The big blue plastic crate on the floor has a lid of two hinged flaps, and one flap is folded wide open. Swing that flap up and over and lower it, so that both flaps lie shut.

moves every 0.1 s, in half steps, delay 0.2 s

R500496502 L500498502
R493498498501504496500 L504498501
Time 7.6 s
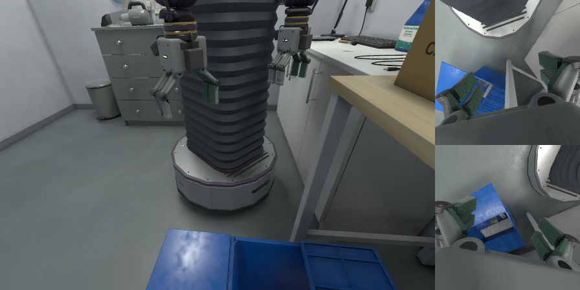C533 R481545360499600501578500563112e402437395 L555545412500600500578500563112e567473512

R483500490504510489494 L511496502
R471502480506518482500 L518496500
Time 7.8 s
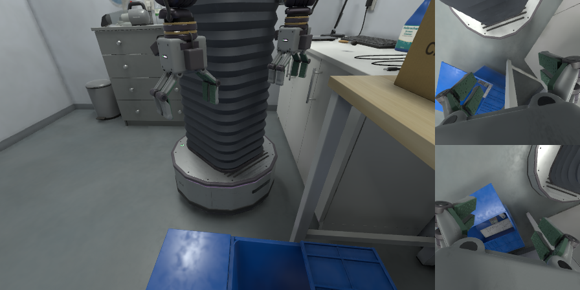C533 R481545360500600501578500562111e402437395 L555545412500600500578500563112e567473512

R463504474509524477495 L524498498
R457504467508528475500 L529498499
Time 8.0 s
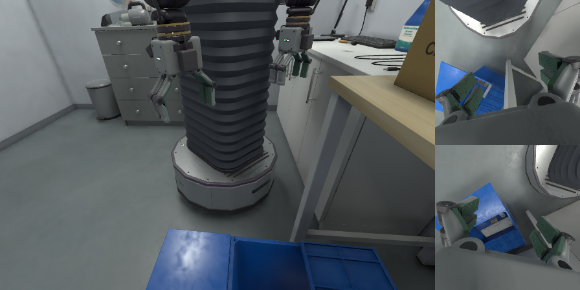C533 R478546358506600503582493557105e399434396 L557544412501600500578500563112e568473512

R457506465510530473496 L529498499
R456506463510528473500 L529496499
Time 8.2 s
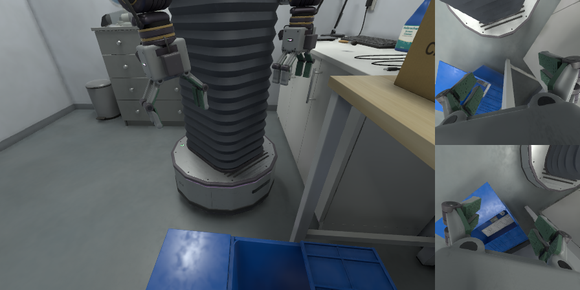C533 R474546355513599505585486550101e398432396 L560545412501600500578500563112e569473511

R456506463508528473497 L529498499
R456504461508530473500 L529498499
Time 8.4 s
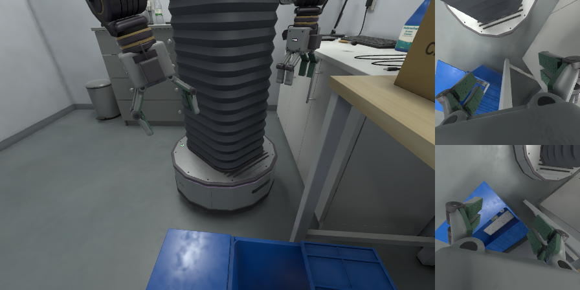C533 R470547351524597507588476540097e395429396 L562545412500600500578500563112e570473511

R456506461508530475496 L529498499
R457508459510528473500 L529496499
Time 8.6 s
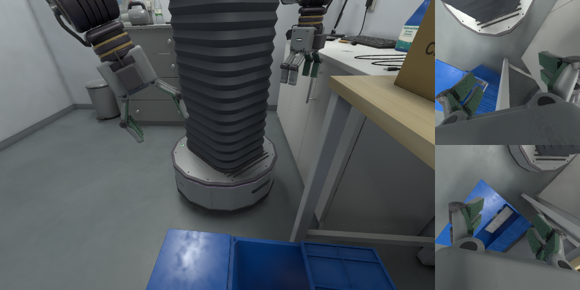C533 R465548347533594507589466530093e394428398 L565545411500600500578500563112e571472511

R457508459510528473496 L527498500
R457508457508528473500 L528498497
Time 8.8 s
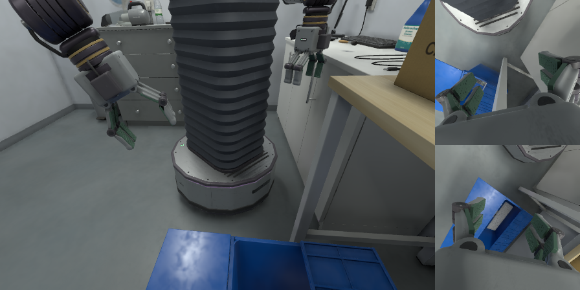C533 R461549343542590506588457519089e393429401 L568545411500600500578500563112e572472511

R458508454508528475500 L528498497
R462508460509526477500 L527496500
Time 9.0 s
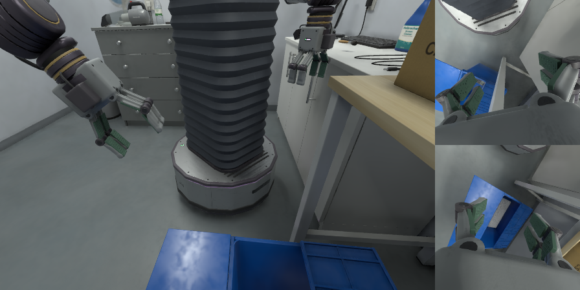C533 R455551337554584504584446506085e396436406 L572545411500600500578500563112e574472511

R469506466506522480500 L521498501
R480502478503514487500 L513498501
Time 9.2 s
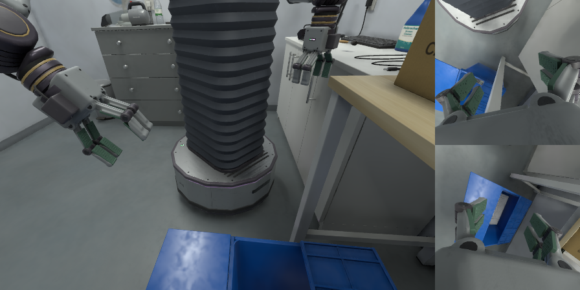C533 R451551333560580502580440498085e398439406 L574545410500600500578500563112e575472510

R492500492501506496497
hold
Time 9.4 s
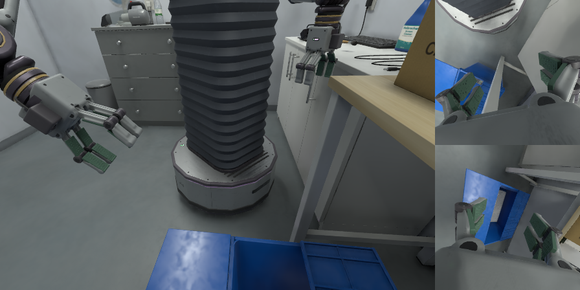C533 R448553329565576499575435491085e401443407 L576545410500600500578500563112e576472510

hold
hold
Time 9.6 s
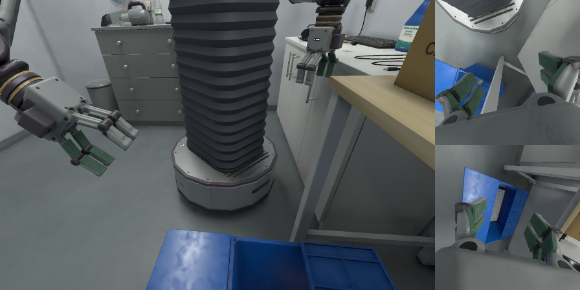C533 R448553329566575498575434490082e403444406 L576545410501600500578500563112e576472510

hold
hold
hold
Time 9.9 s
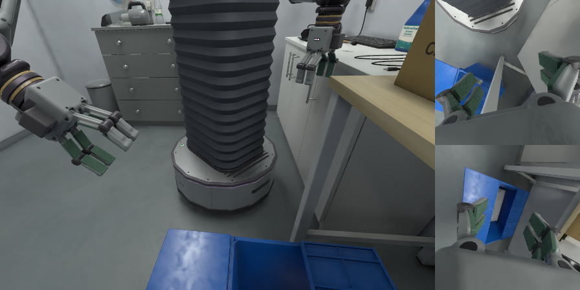C533 R448553329566575498575434490082e402444407 L576545410501600500578500563112e576472510

R501494504 L501496504
R501492504 L501494504
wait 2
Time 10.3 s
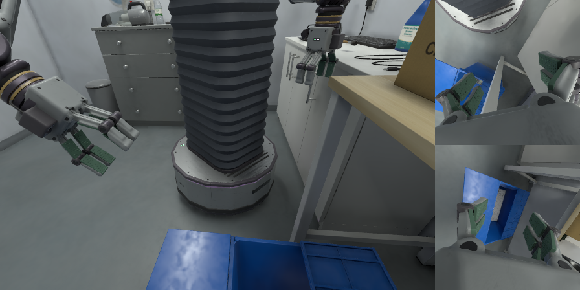C533 R448553329566575498575434490082e402444407 L576544410501600500578500563112e576472510

hold
L500500502
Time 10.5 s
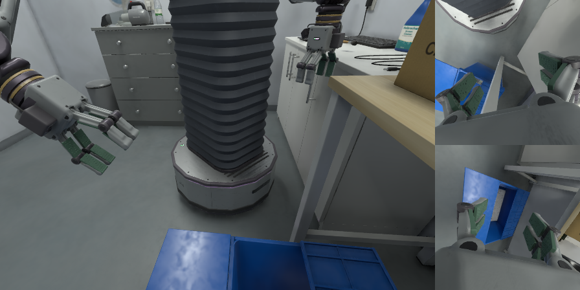C533 R448552329566575498575434490082e402444407 L576544410501600500578500563112e576472510

R501504504e501508498 L500506502e501506498
R501512504e501518498 L500514502e501516498
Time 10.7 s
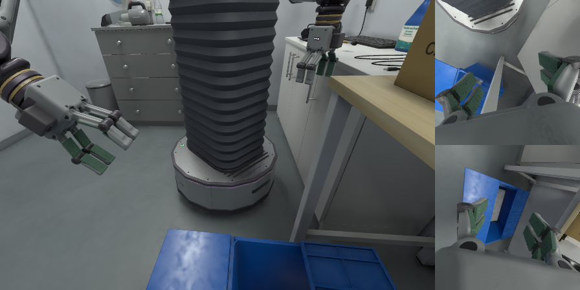C533 R448552329566575498575434490082e402444407 L576544410501600500578500563112e576472510

R500522502e501528498 L500522502e501528498
R500528500e501536498 L500530502e501536498
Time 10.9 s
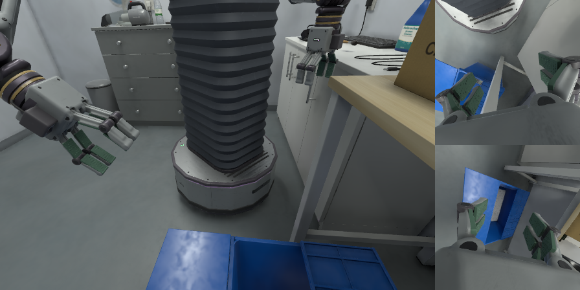C533 R448554329566575498575434490082e402445407 L577546410501600500578500563112e576473510

R500538502e501544498 L500538502e500542498
R500544502e505550497 L500546502e500546498
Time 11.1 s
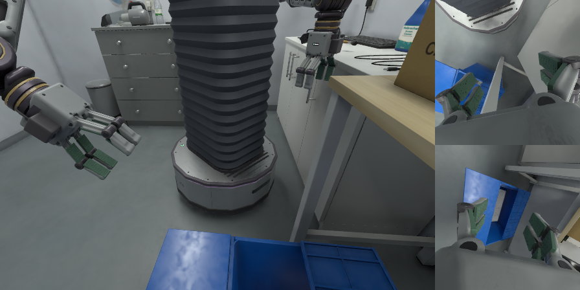C533 R448557329566575498575434490082e402449407 L577550410501600500578500563112e576476510

R500550502e509554496 L499550502e499546496
R500548502e507550496 L499548502e499544496
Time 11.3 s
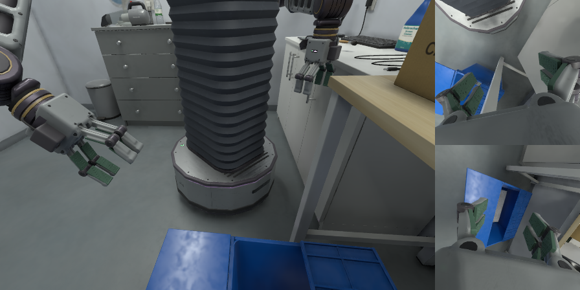C533 R448563329566575498575434490082e402454407 L577555410501600500578500563112e576481510

R500540502e503546497 L500542502e500544498
R499538502e503546497 L500542502e500544498
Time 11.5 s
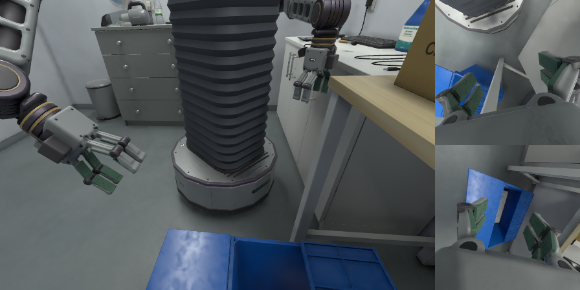C533 R448568329566575498575434490082e403459406 L576560410501600500578500563112e576486510

R499540502e503546497 L500542502e500544498
R500538502e501544498 L500540502e500544498
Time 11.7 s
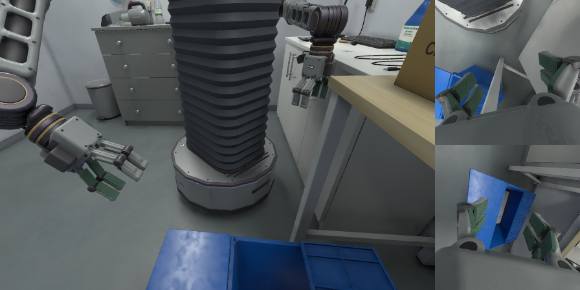C533 R448573329566575498575434490082e403464406 L577565410501600500578500563112e576491510

R500538502e501544498 L500538502e500544498
R500540502e503544497 L500540502e500542498
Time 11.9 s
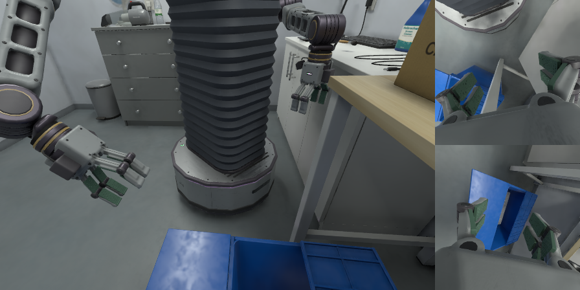C533 R448576329566575498575434490082e403466406 L576569410501600500578500563112e576493510

R500540502e503544497 L500540502e500542498
R500536502e501542498 L500538502e501542498
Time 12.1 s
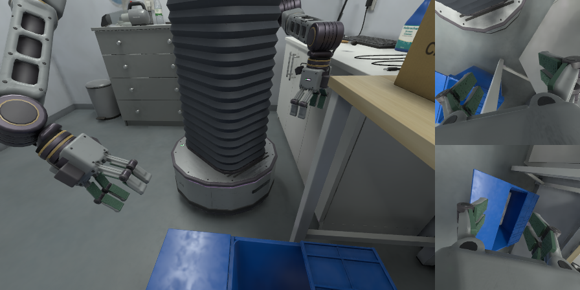C533 R448581329566575498575434490082e403471406 L577573410501600500578500563112e576497510

R499538502e502544500 L500540502e500542498
R500538502e504544499 L500540502e500542498
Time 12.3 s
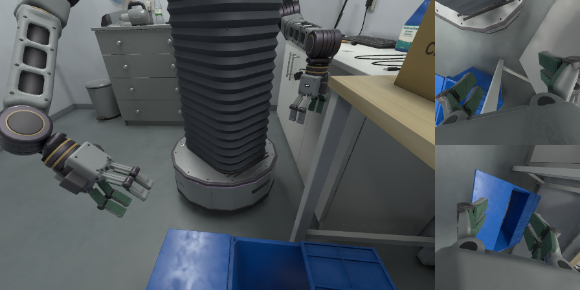C533 R448585329566575498575434490082e403475406 L577578410501600500578500563112e576502510

R500536502e501542498 L498538500e500542498
R500538500e503542497 L500538500e500542498
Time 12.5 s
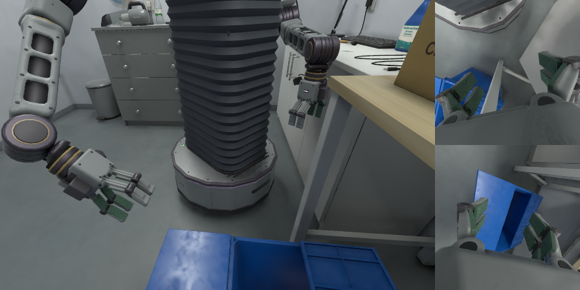C533 R448591329566575498575434490082e403482406 L577583411501600500578500563112e576509510

R499538502e501544498 L500540502e500542498
R500540502e504544499 L500540502e500542498
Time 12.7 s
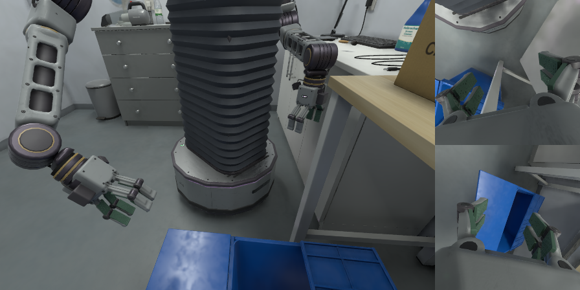C533 R448594329566575498575434490082e403484406 L576586410501600500578500563112e576511510

R500536502e501542498 L500538502e500542498
R500538502e501544498 L500538502e500542498
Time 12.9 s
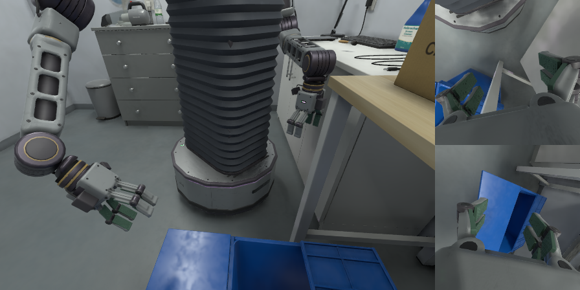C533 R448599329566575498575434490082e403489406 L577591410501600500578500563112e576515510

R500538502e501544498 L500538502e501542498
R500538502e502544500 L500540502e501542498
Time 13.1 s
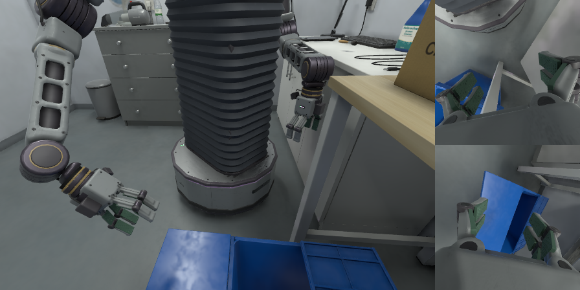C533 R448603329566575498575434490082e403493406 L577595410501600500578500563112e576520510

R500538502e504544499 L500540500e500542498
R500540502e503544497 L500540500e500542498
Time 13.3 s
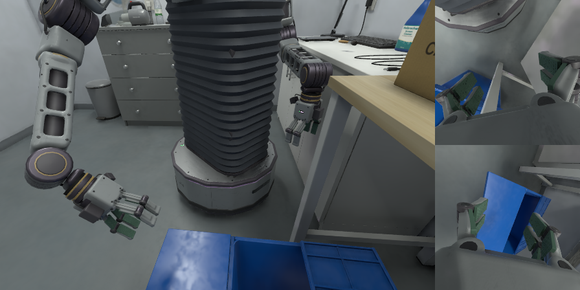C533 R448609329566575498575434490082e403500406 L577601411501600500578500563112e576526510

R500538500e503544497 L500540502e500542498
R500536500e501542498 L500540502e500542500
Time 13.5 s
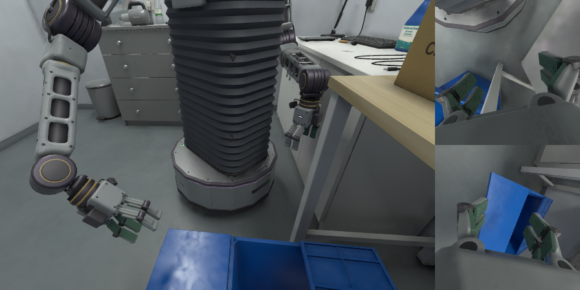C533 R448612329566575498575434490082e403502407 L577604410501600500578500563112e576528510

R500536502e502542500 L500538502e500542498
R500538502e502544500 L500538502e500542498
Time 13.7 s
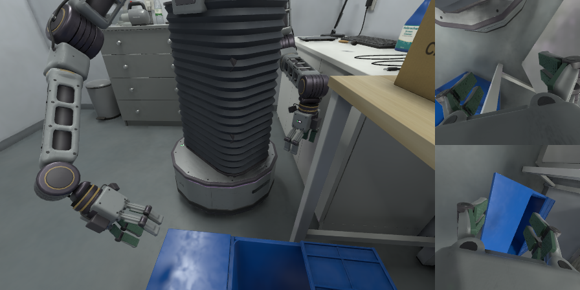C533 R448617329566575498575434490082e403508406 L577610410501600500578500563112e576535510

R500532502e498540500 L500534502e500542500
R500524502e492534500 L499526502e502542500
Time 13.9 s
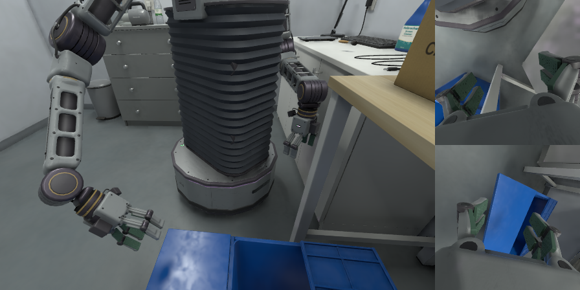C533 R448621329566575498575434490082e403511406 L577613410501600500578500563112e576537510

R500516500e494524499 L500516500e502530500
R500508500 L500508500
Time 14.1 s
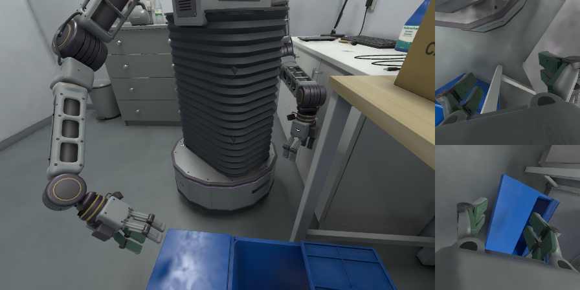C533 R448624329566575498575434490082e403515407 L577616411501600500578500563112e576542510

hold
hold
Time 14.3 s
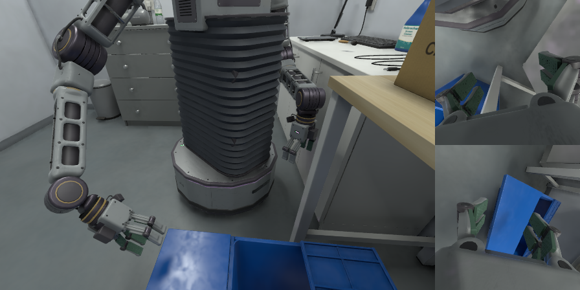C533 R448626329566575498575434490082e402518407 L577618411501600500578500563112e576546510

hold
hold
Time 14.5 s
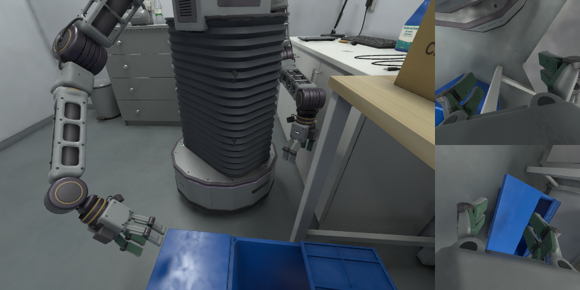C533 R448626329566575498575434490082e402518407 L577618410501600500578500563112e576546510

R508512500
R520528499
R534544498
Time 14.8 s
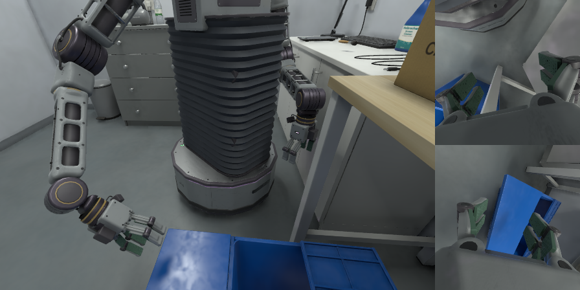C533 R448626329566575498575434490082e402518407 L577618410501600500578500563112e576546510

R540550495500502500491
R542542494
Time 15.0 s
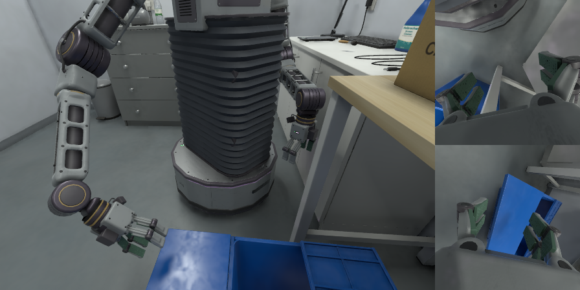C533 R451630329566575498575434490082e407522405 L577618410501600500578500563112e576546510

R538526495500500500479
R526500498
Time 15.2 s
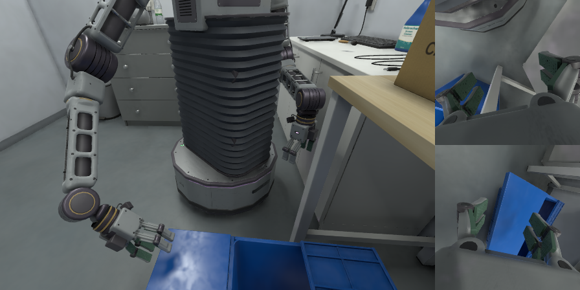C533 R454635328566575498574434490081e411524404 L577618410501600500578500563112e576546510

R518478500499500502491
R510454500500500508500
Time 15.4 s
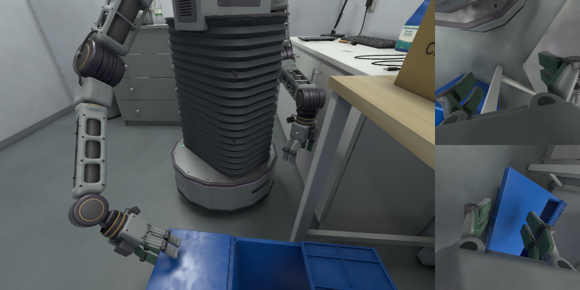C533 R459638328567575498574434490060e415527402 L577618410501600500578500563112e576546510

R512438497503498514492
R511424495505498519500 L500498502
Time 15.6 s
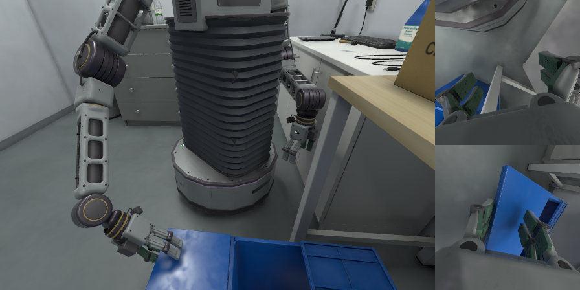C533 R459637328565576498575435489056e413526403 L577618410501600500578500563112e576546510

R521416495505496521493e443424466
R528412497508496525500
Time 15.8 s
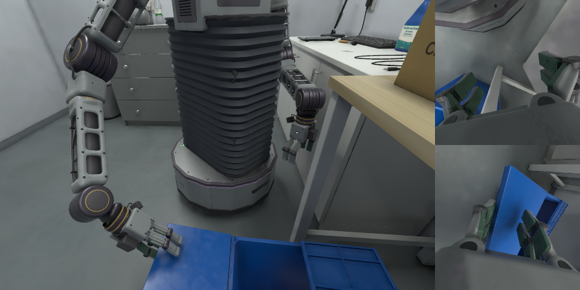C533 R459632328561579499578439489049e407521403 L576618410501600500578500563112e576546510

R538410497510496524493
R546412495512496524500
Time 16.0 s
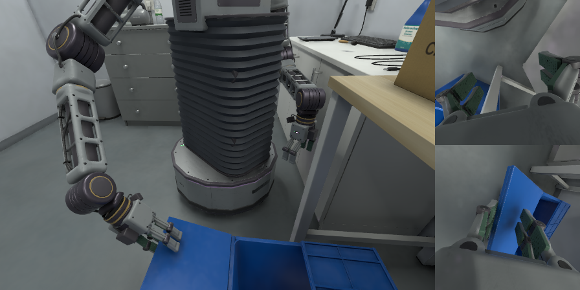C533 R461624327555584501583446488042e401513400 L577618411501600500578500563112e576546510

R556416493512494524495 L500498502
R564422491512496526500
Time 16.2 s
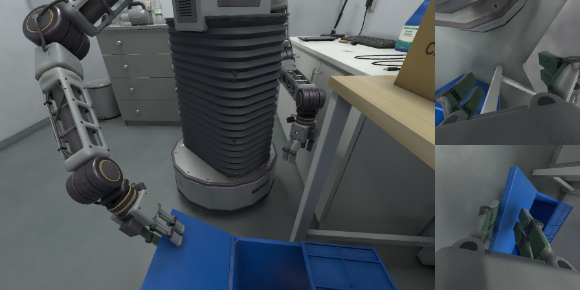C533 R465615327546588504588454487035e398505395 L577618410501600500578500563112e576546510

R568430490510496524496e538510462
R578438490509498522500e553548481
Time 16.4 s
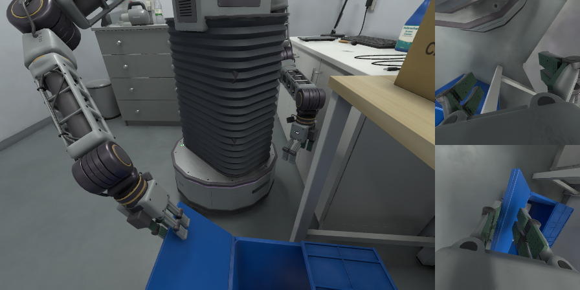C533 R470607326538592509592463487030e398500389 L577618410501600500578500563112e576546510

R584446490508498523497e574576491
R592454490506500523500e593590494
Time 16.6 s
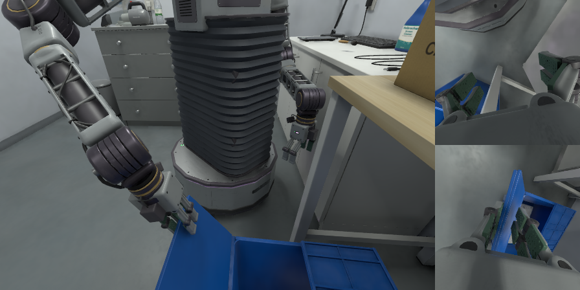C533 R479599324528595514596474487026e404503384 L577618411501600500578500563112e576546510

R596464489503500522503e609586492
R592480490499500521500e605562483
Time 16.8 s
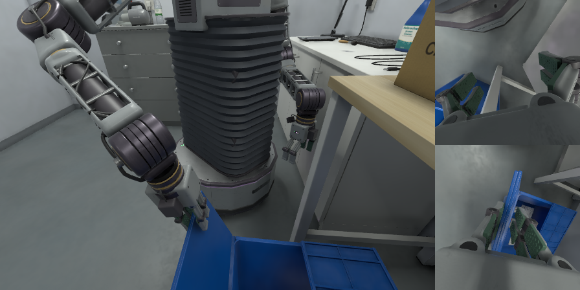C533 R488594323520597517598482487023e413511384 L577618411501600500578500563112e576546510

R586492492494500520511e595536475
R579506494492500518500
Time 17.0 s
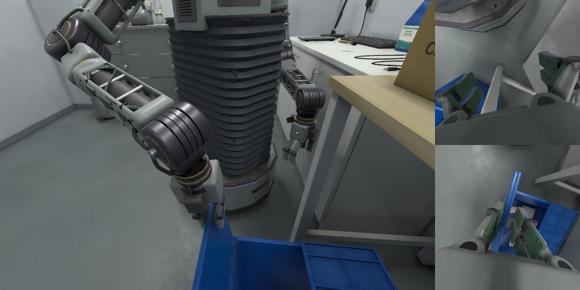C533 R497591322513598518599490486026e424518382 L577618411501600500578500563112e576546510

R573516495488500517513
R573530495481500517500
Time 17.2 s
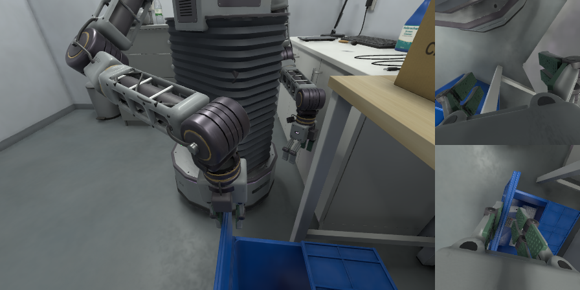C533 R504591321507598516599495486034e429520381 L577618411501600500578500563112e576546510

R573538497477500516513
R569542498473498517500
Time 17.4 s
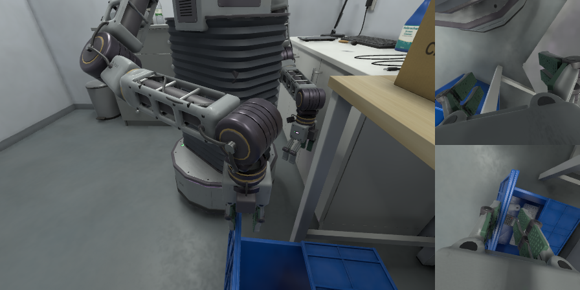C533 R514594320499599511599503486047e441523378 L577618411501600500578500563112e576546510

R566544499469498518509
R557550499465496517500
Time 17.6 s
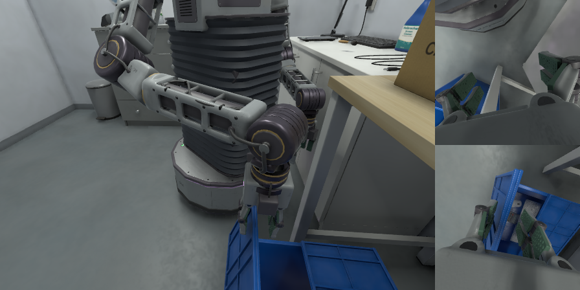C533 R521599319493600503599507486056e449524378 L577618411501600500578500563112e576546510

R551552500465494517509
R537554501469494516500
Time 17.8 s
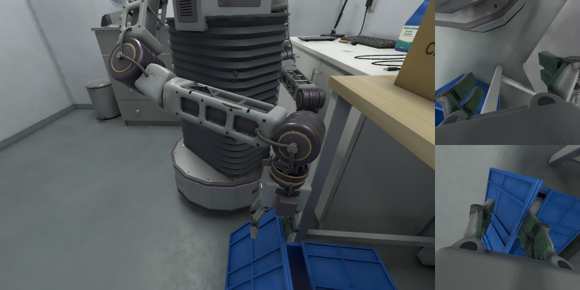C533 R528604319486599492598513486064e456526379 L577618411501600500578500563112e576546510

R531552501473494515508
R519550502479494513500
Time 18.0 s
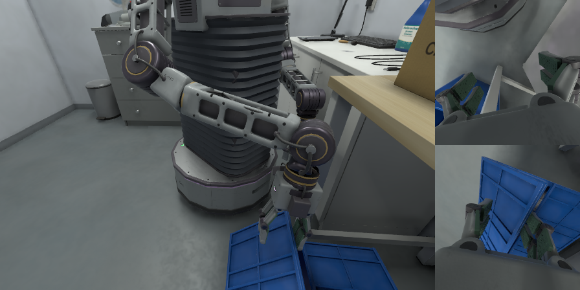C533 R533610319480596479598517487073e463527380 L577618411501600500578500563112e576546510

R515546501482496510504
R506544501488498509500
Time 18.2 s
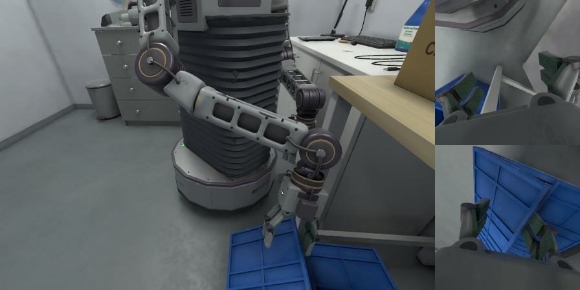C533 R535614318477593472597520487080e466528381 L577618411501600500578500563112e576546510

R507542502492498508500
R500536502496498507500
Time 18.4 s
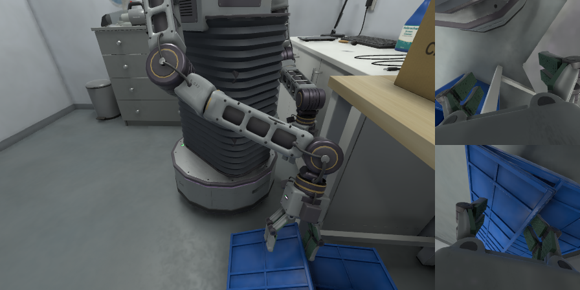C533 R538620318473590465596524487085e474529383 L577618411501600500578500563112e576546510

R497526503
R495516503501500504500
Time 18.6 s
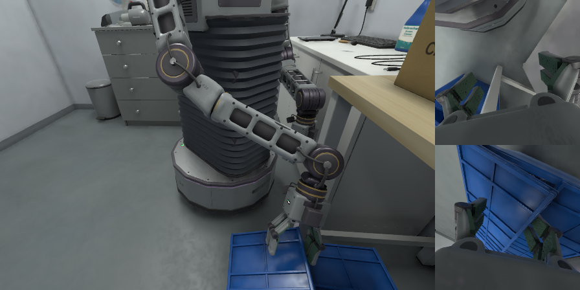C533 R539624318471588462596526487085e479528385 L577618411501600500578500563112e576546510

R493512504
hold
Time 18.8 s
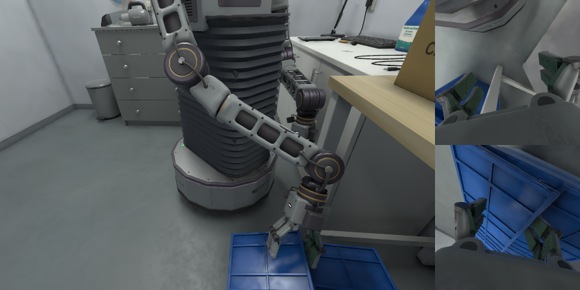C533 R540626318470587461595527487085e480528385 L577618411501600500578500563112e576546510

hold
hold
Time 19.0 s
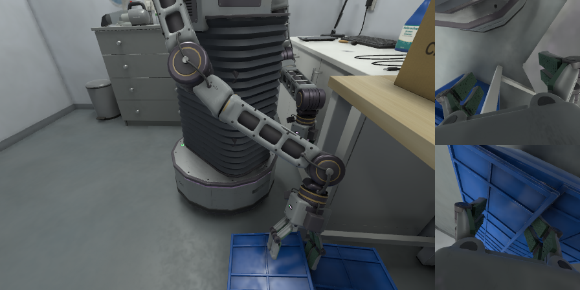C533 R540628318469587461595528487085e483528385 L577618411501600500578500563112e576546510

R489500505502500501526
hold
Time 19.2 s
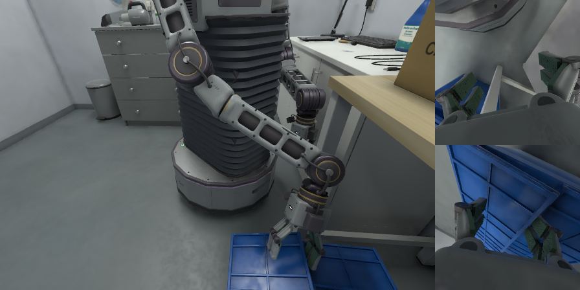C533 R540628318470587461595528487085e482528385 L577618411501600500578500563112e576546510

R493500504
hold
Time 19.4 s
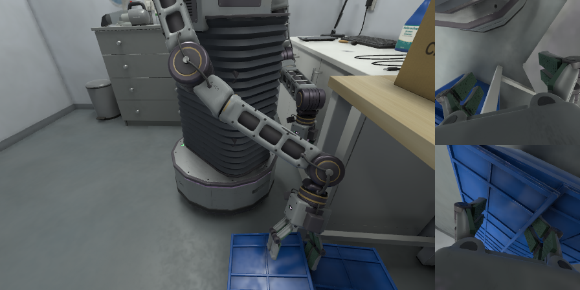C533 R540628318469587462595528487090e482528385 L577618411501600500578500563112e576546510

L500498500
hold
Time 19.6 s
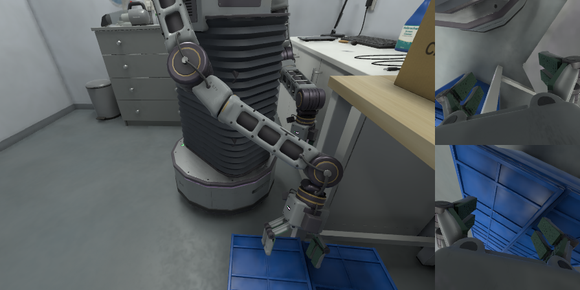C533 R539628318469587462595528487111e482528385 L577618411501600500578500563112e576546510

R504496501
R516492498
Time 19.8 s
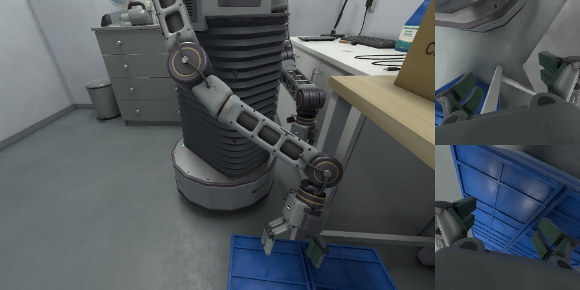C533 R539628318469587462595528487111e482528385 L577618411501600500578500563112e576546510

R518478498
R504458501499500496500
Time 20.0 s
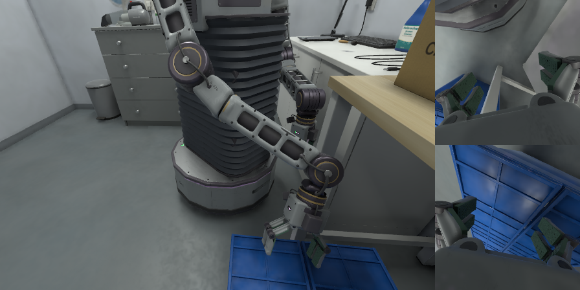C533 R540628318469587462595528487111e484528386 L577618410501600500578500563112e576546510

R486446503498500492500e434504483
R472442505498500490500
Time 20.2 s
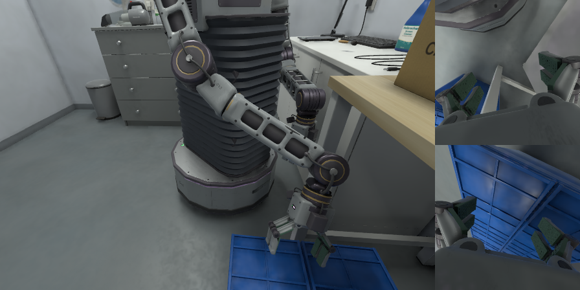C533 R542624318470588462595527487111e482528385 L577618410500600500578500563112e576546510

R468442505497500488500
R465446506499500488500
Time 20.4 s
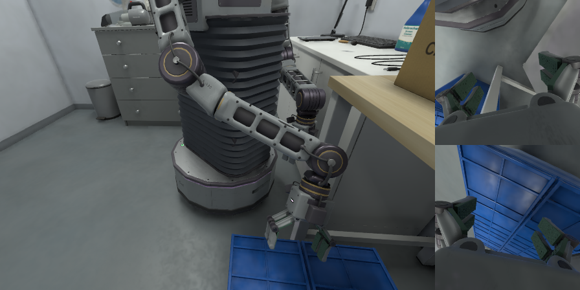C533 R540620318472588461596525487111e477528384 L577618410500600500578500563112e576546510

R466450504499502486500
R478466503500502490500
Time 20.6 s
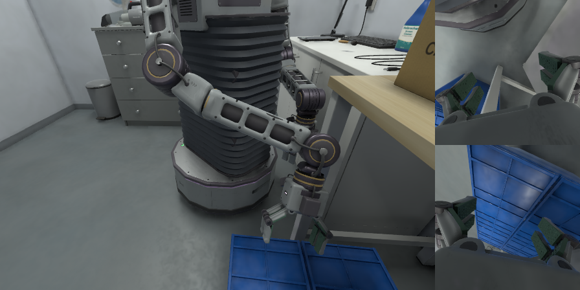C533 R537614319476589461597520487111e468528382 L576618410501600500578500563112e576545510

R490484502
hold
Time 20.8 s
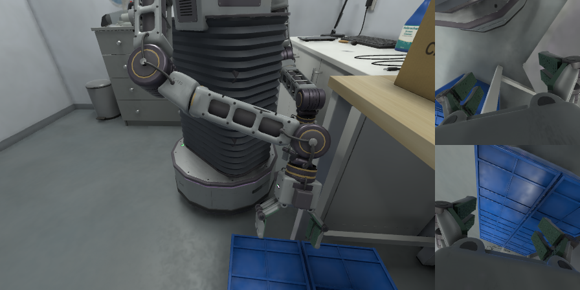C533 R533609319481590460598515487111e457528382 L576618410501600500578500563112e576545510

hold
hold
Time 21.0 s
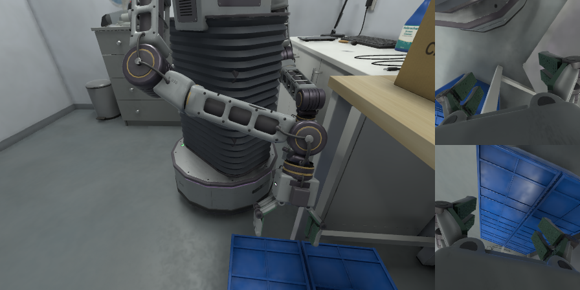C533 R533609319481590461598515487111e457528382 L577618410501600500578500563112e576545510

hold
hold
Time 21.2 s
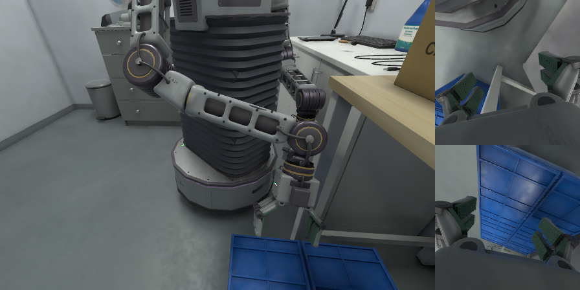C533 R533609319481590461598515486111e457528382 L577618410501600500578500563112e576545510

hold
hold
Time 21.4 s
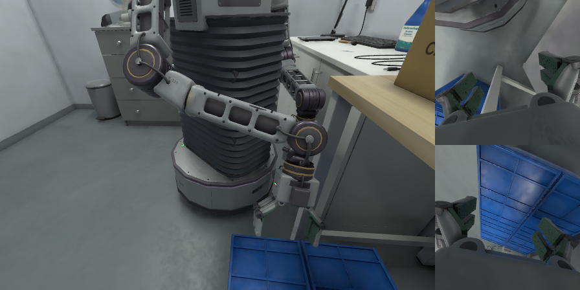C533 R533609319481590461598515486111e457528382 L576618410501600500578500563112e576545510

hold
hold
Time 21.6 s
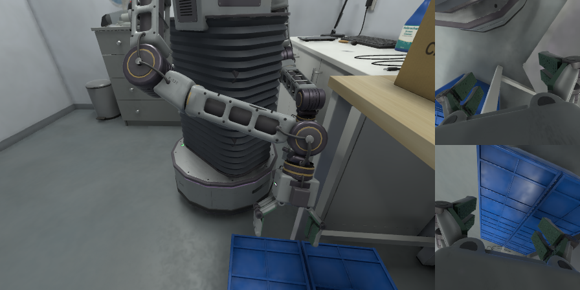C533 R533609319481590461598515486111e457528382 L576618410501600500578500563112e576545510

hold
hold
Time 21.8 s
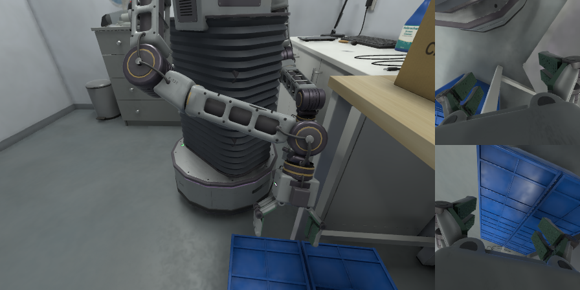C533 R533609319481590461598515486111e457528382 L576618410501600500578500563112e576545510

done
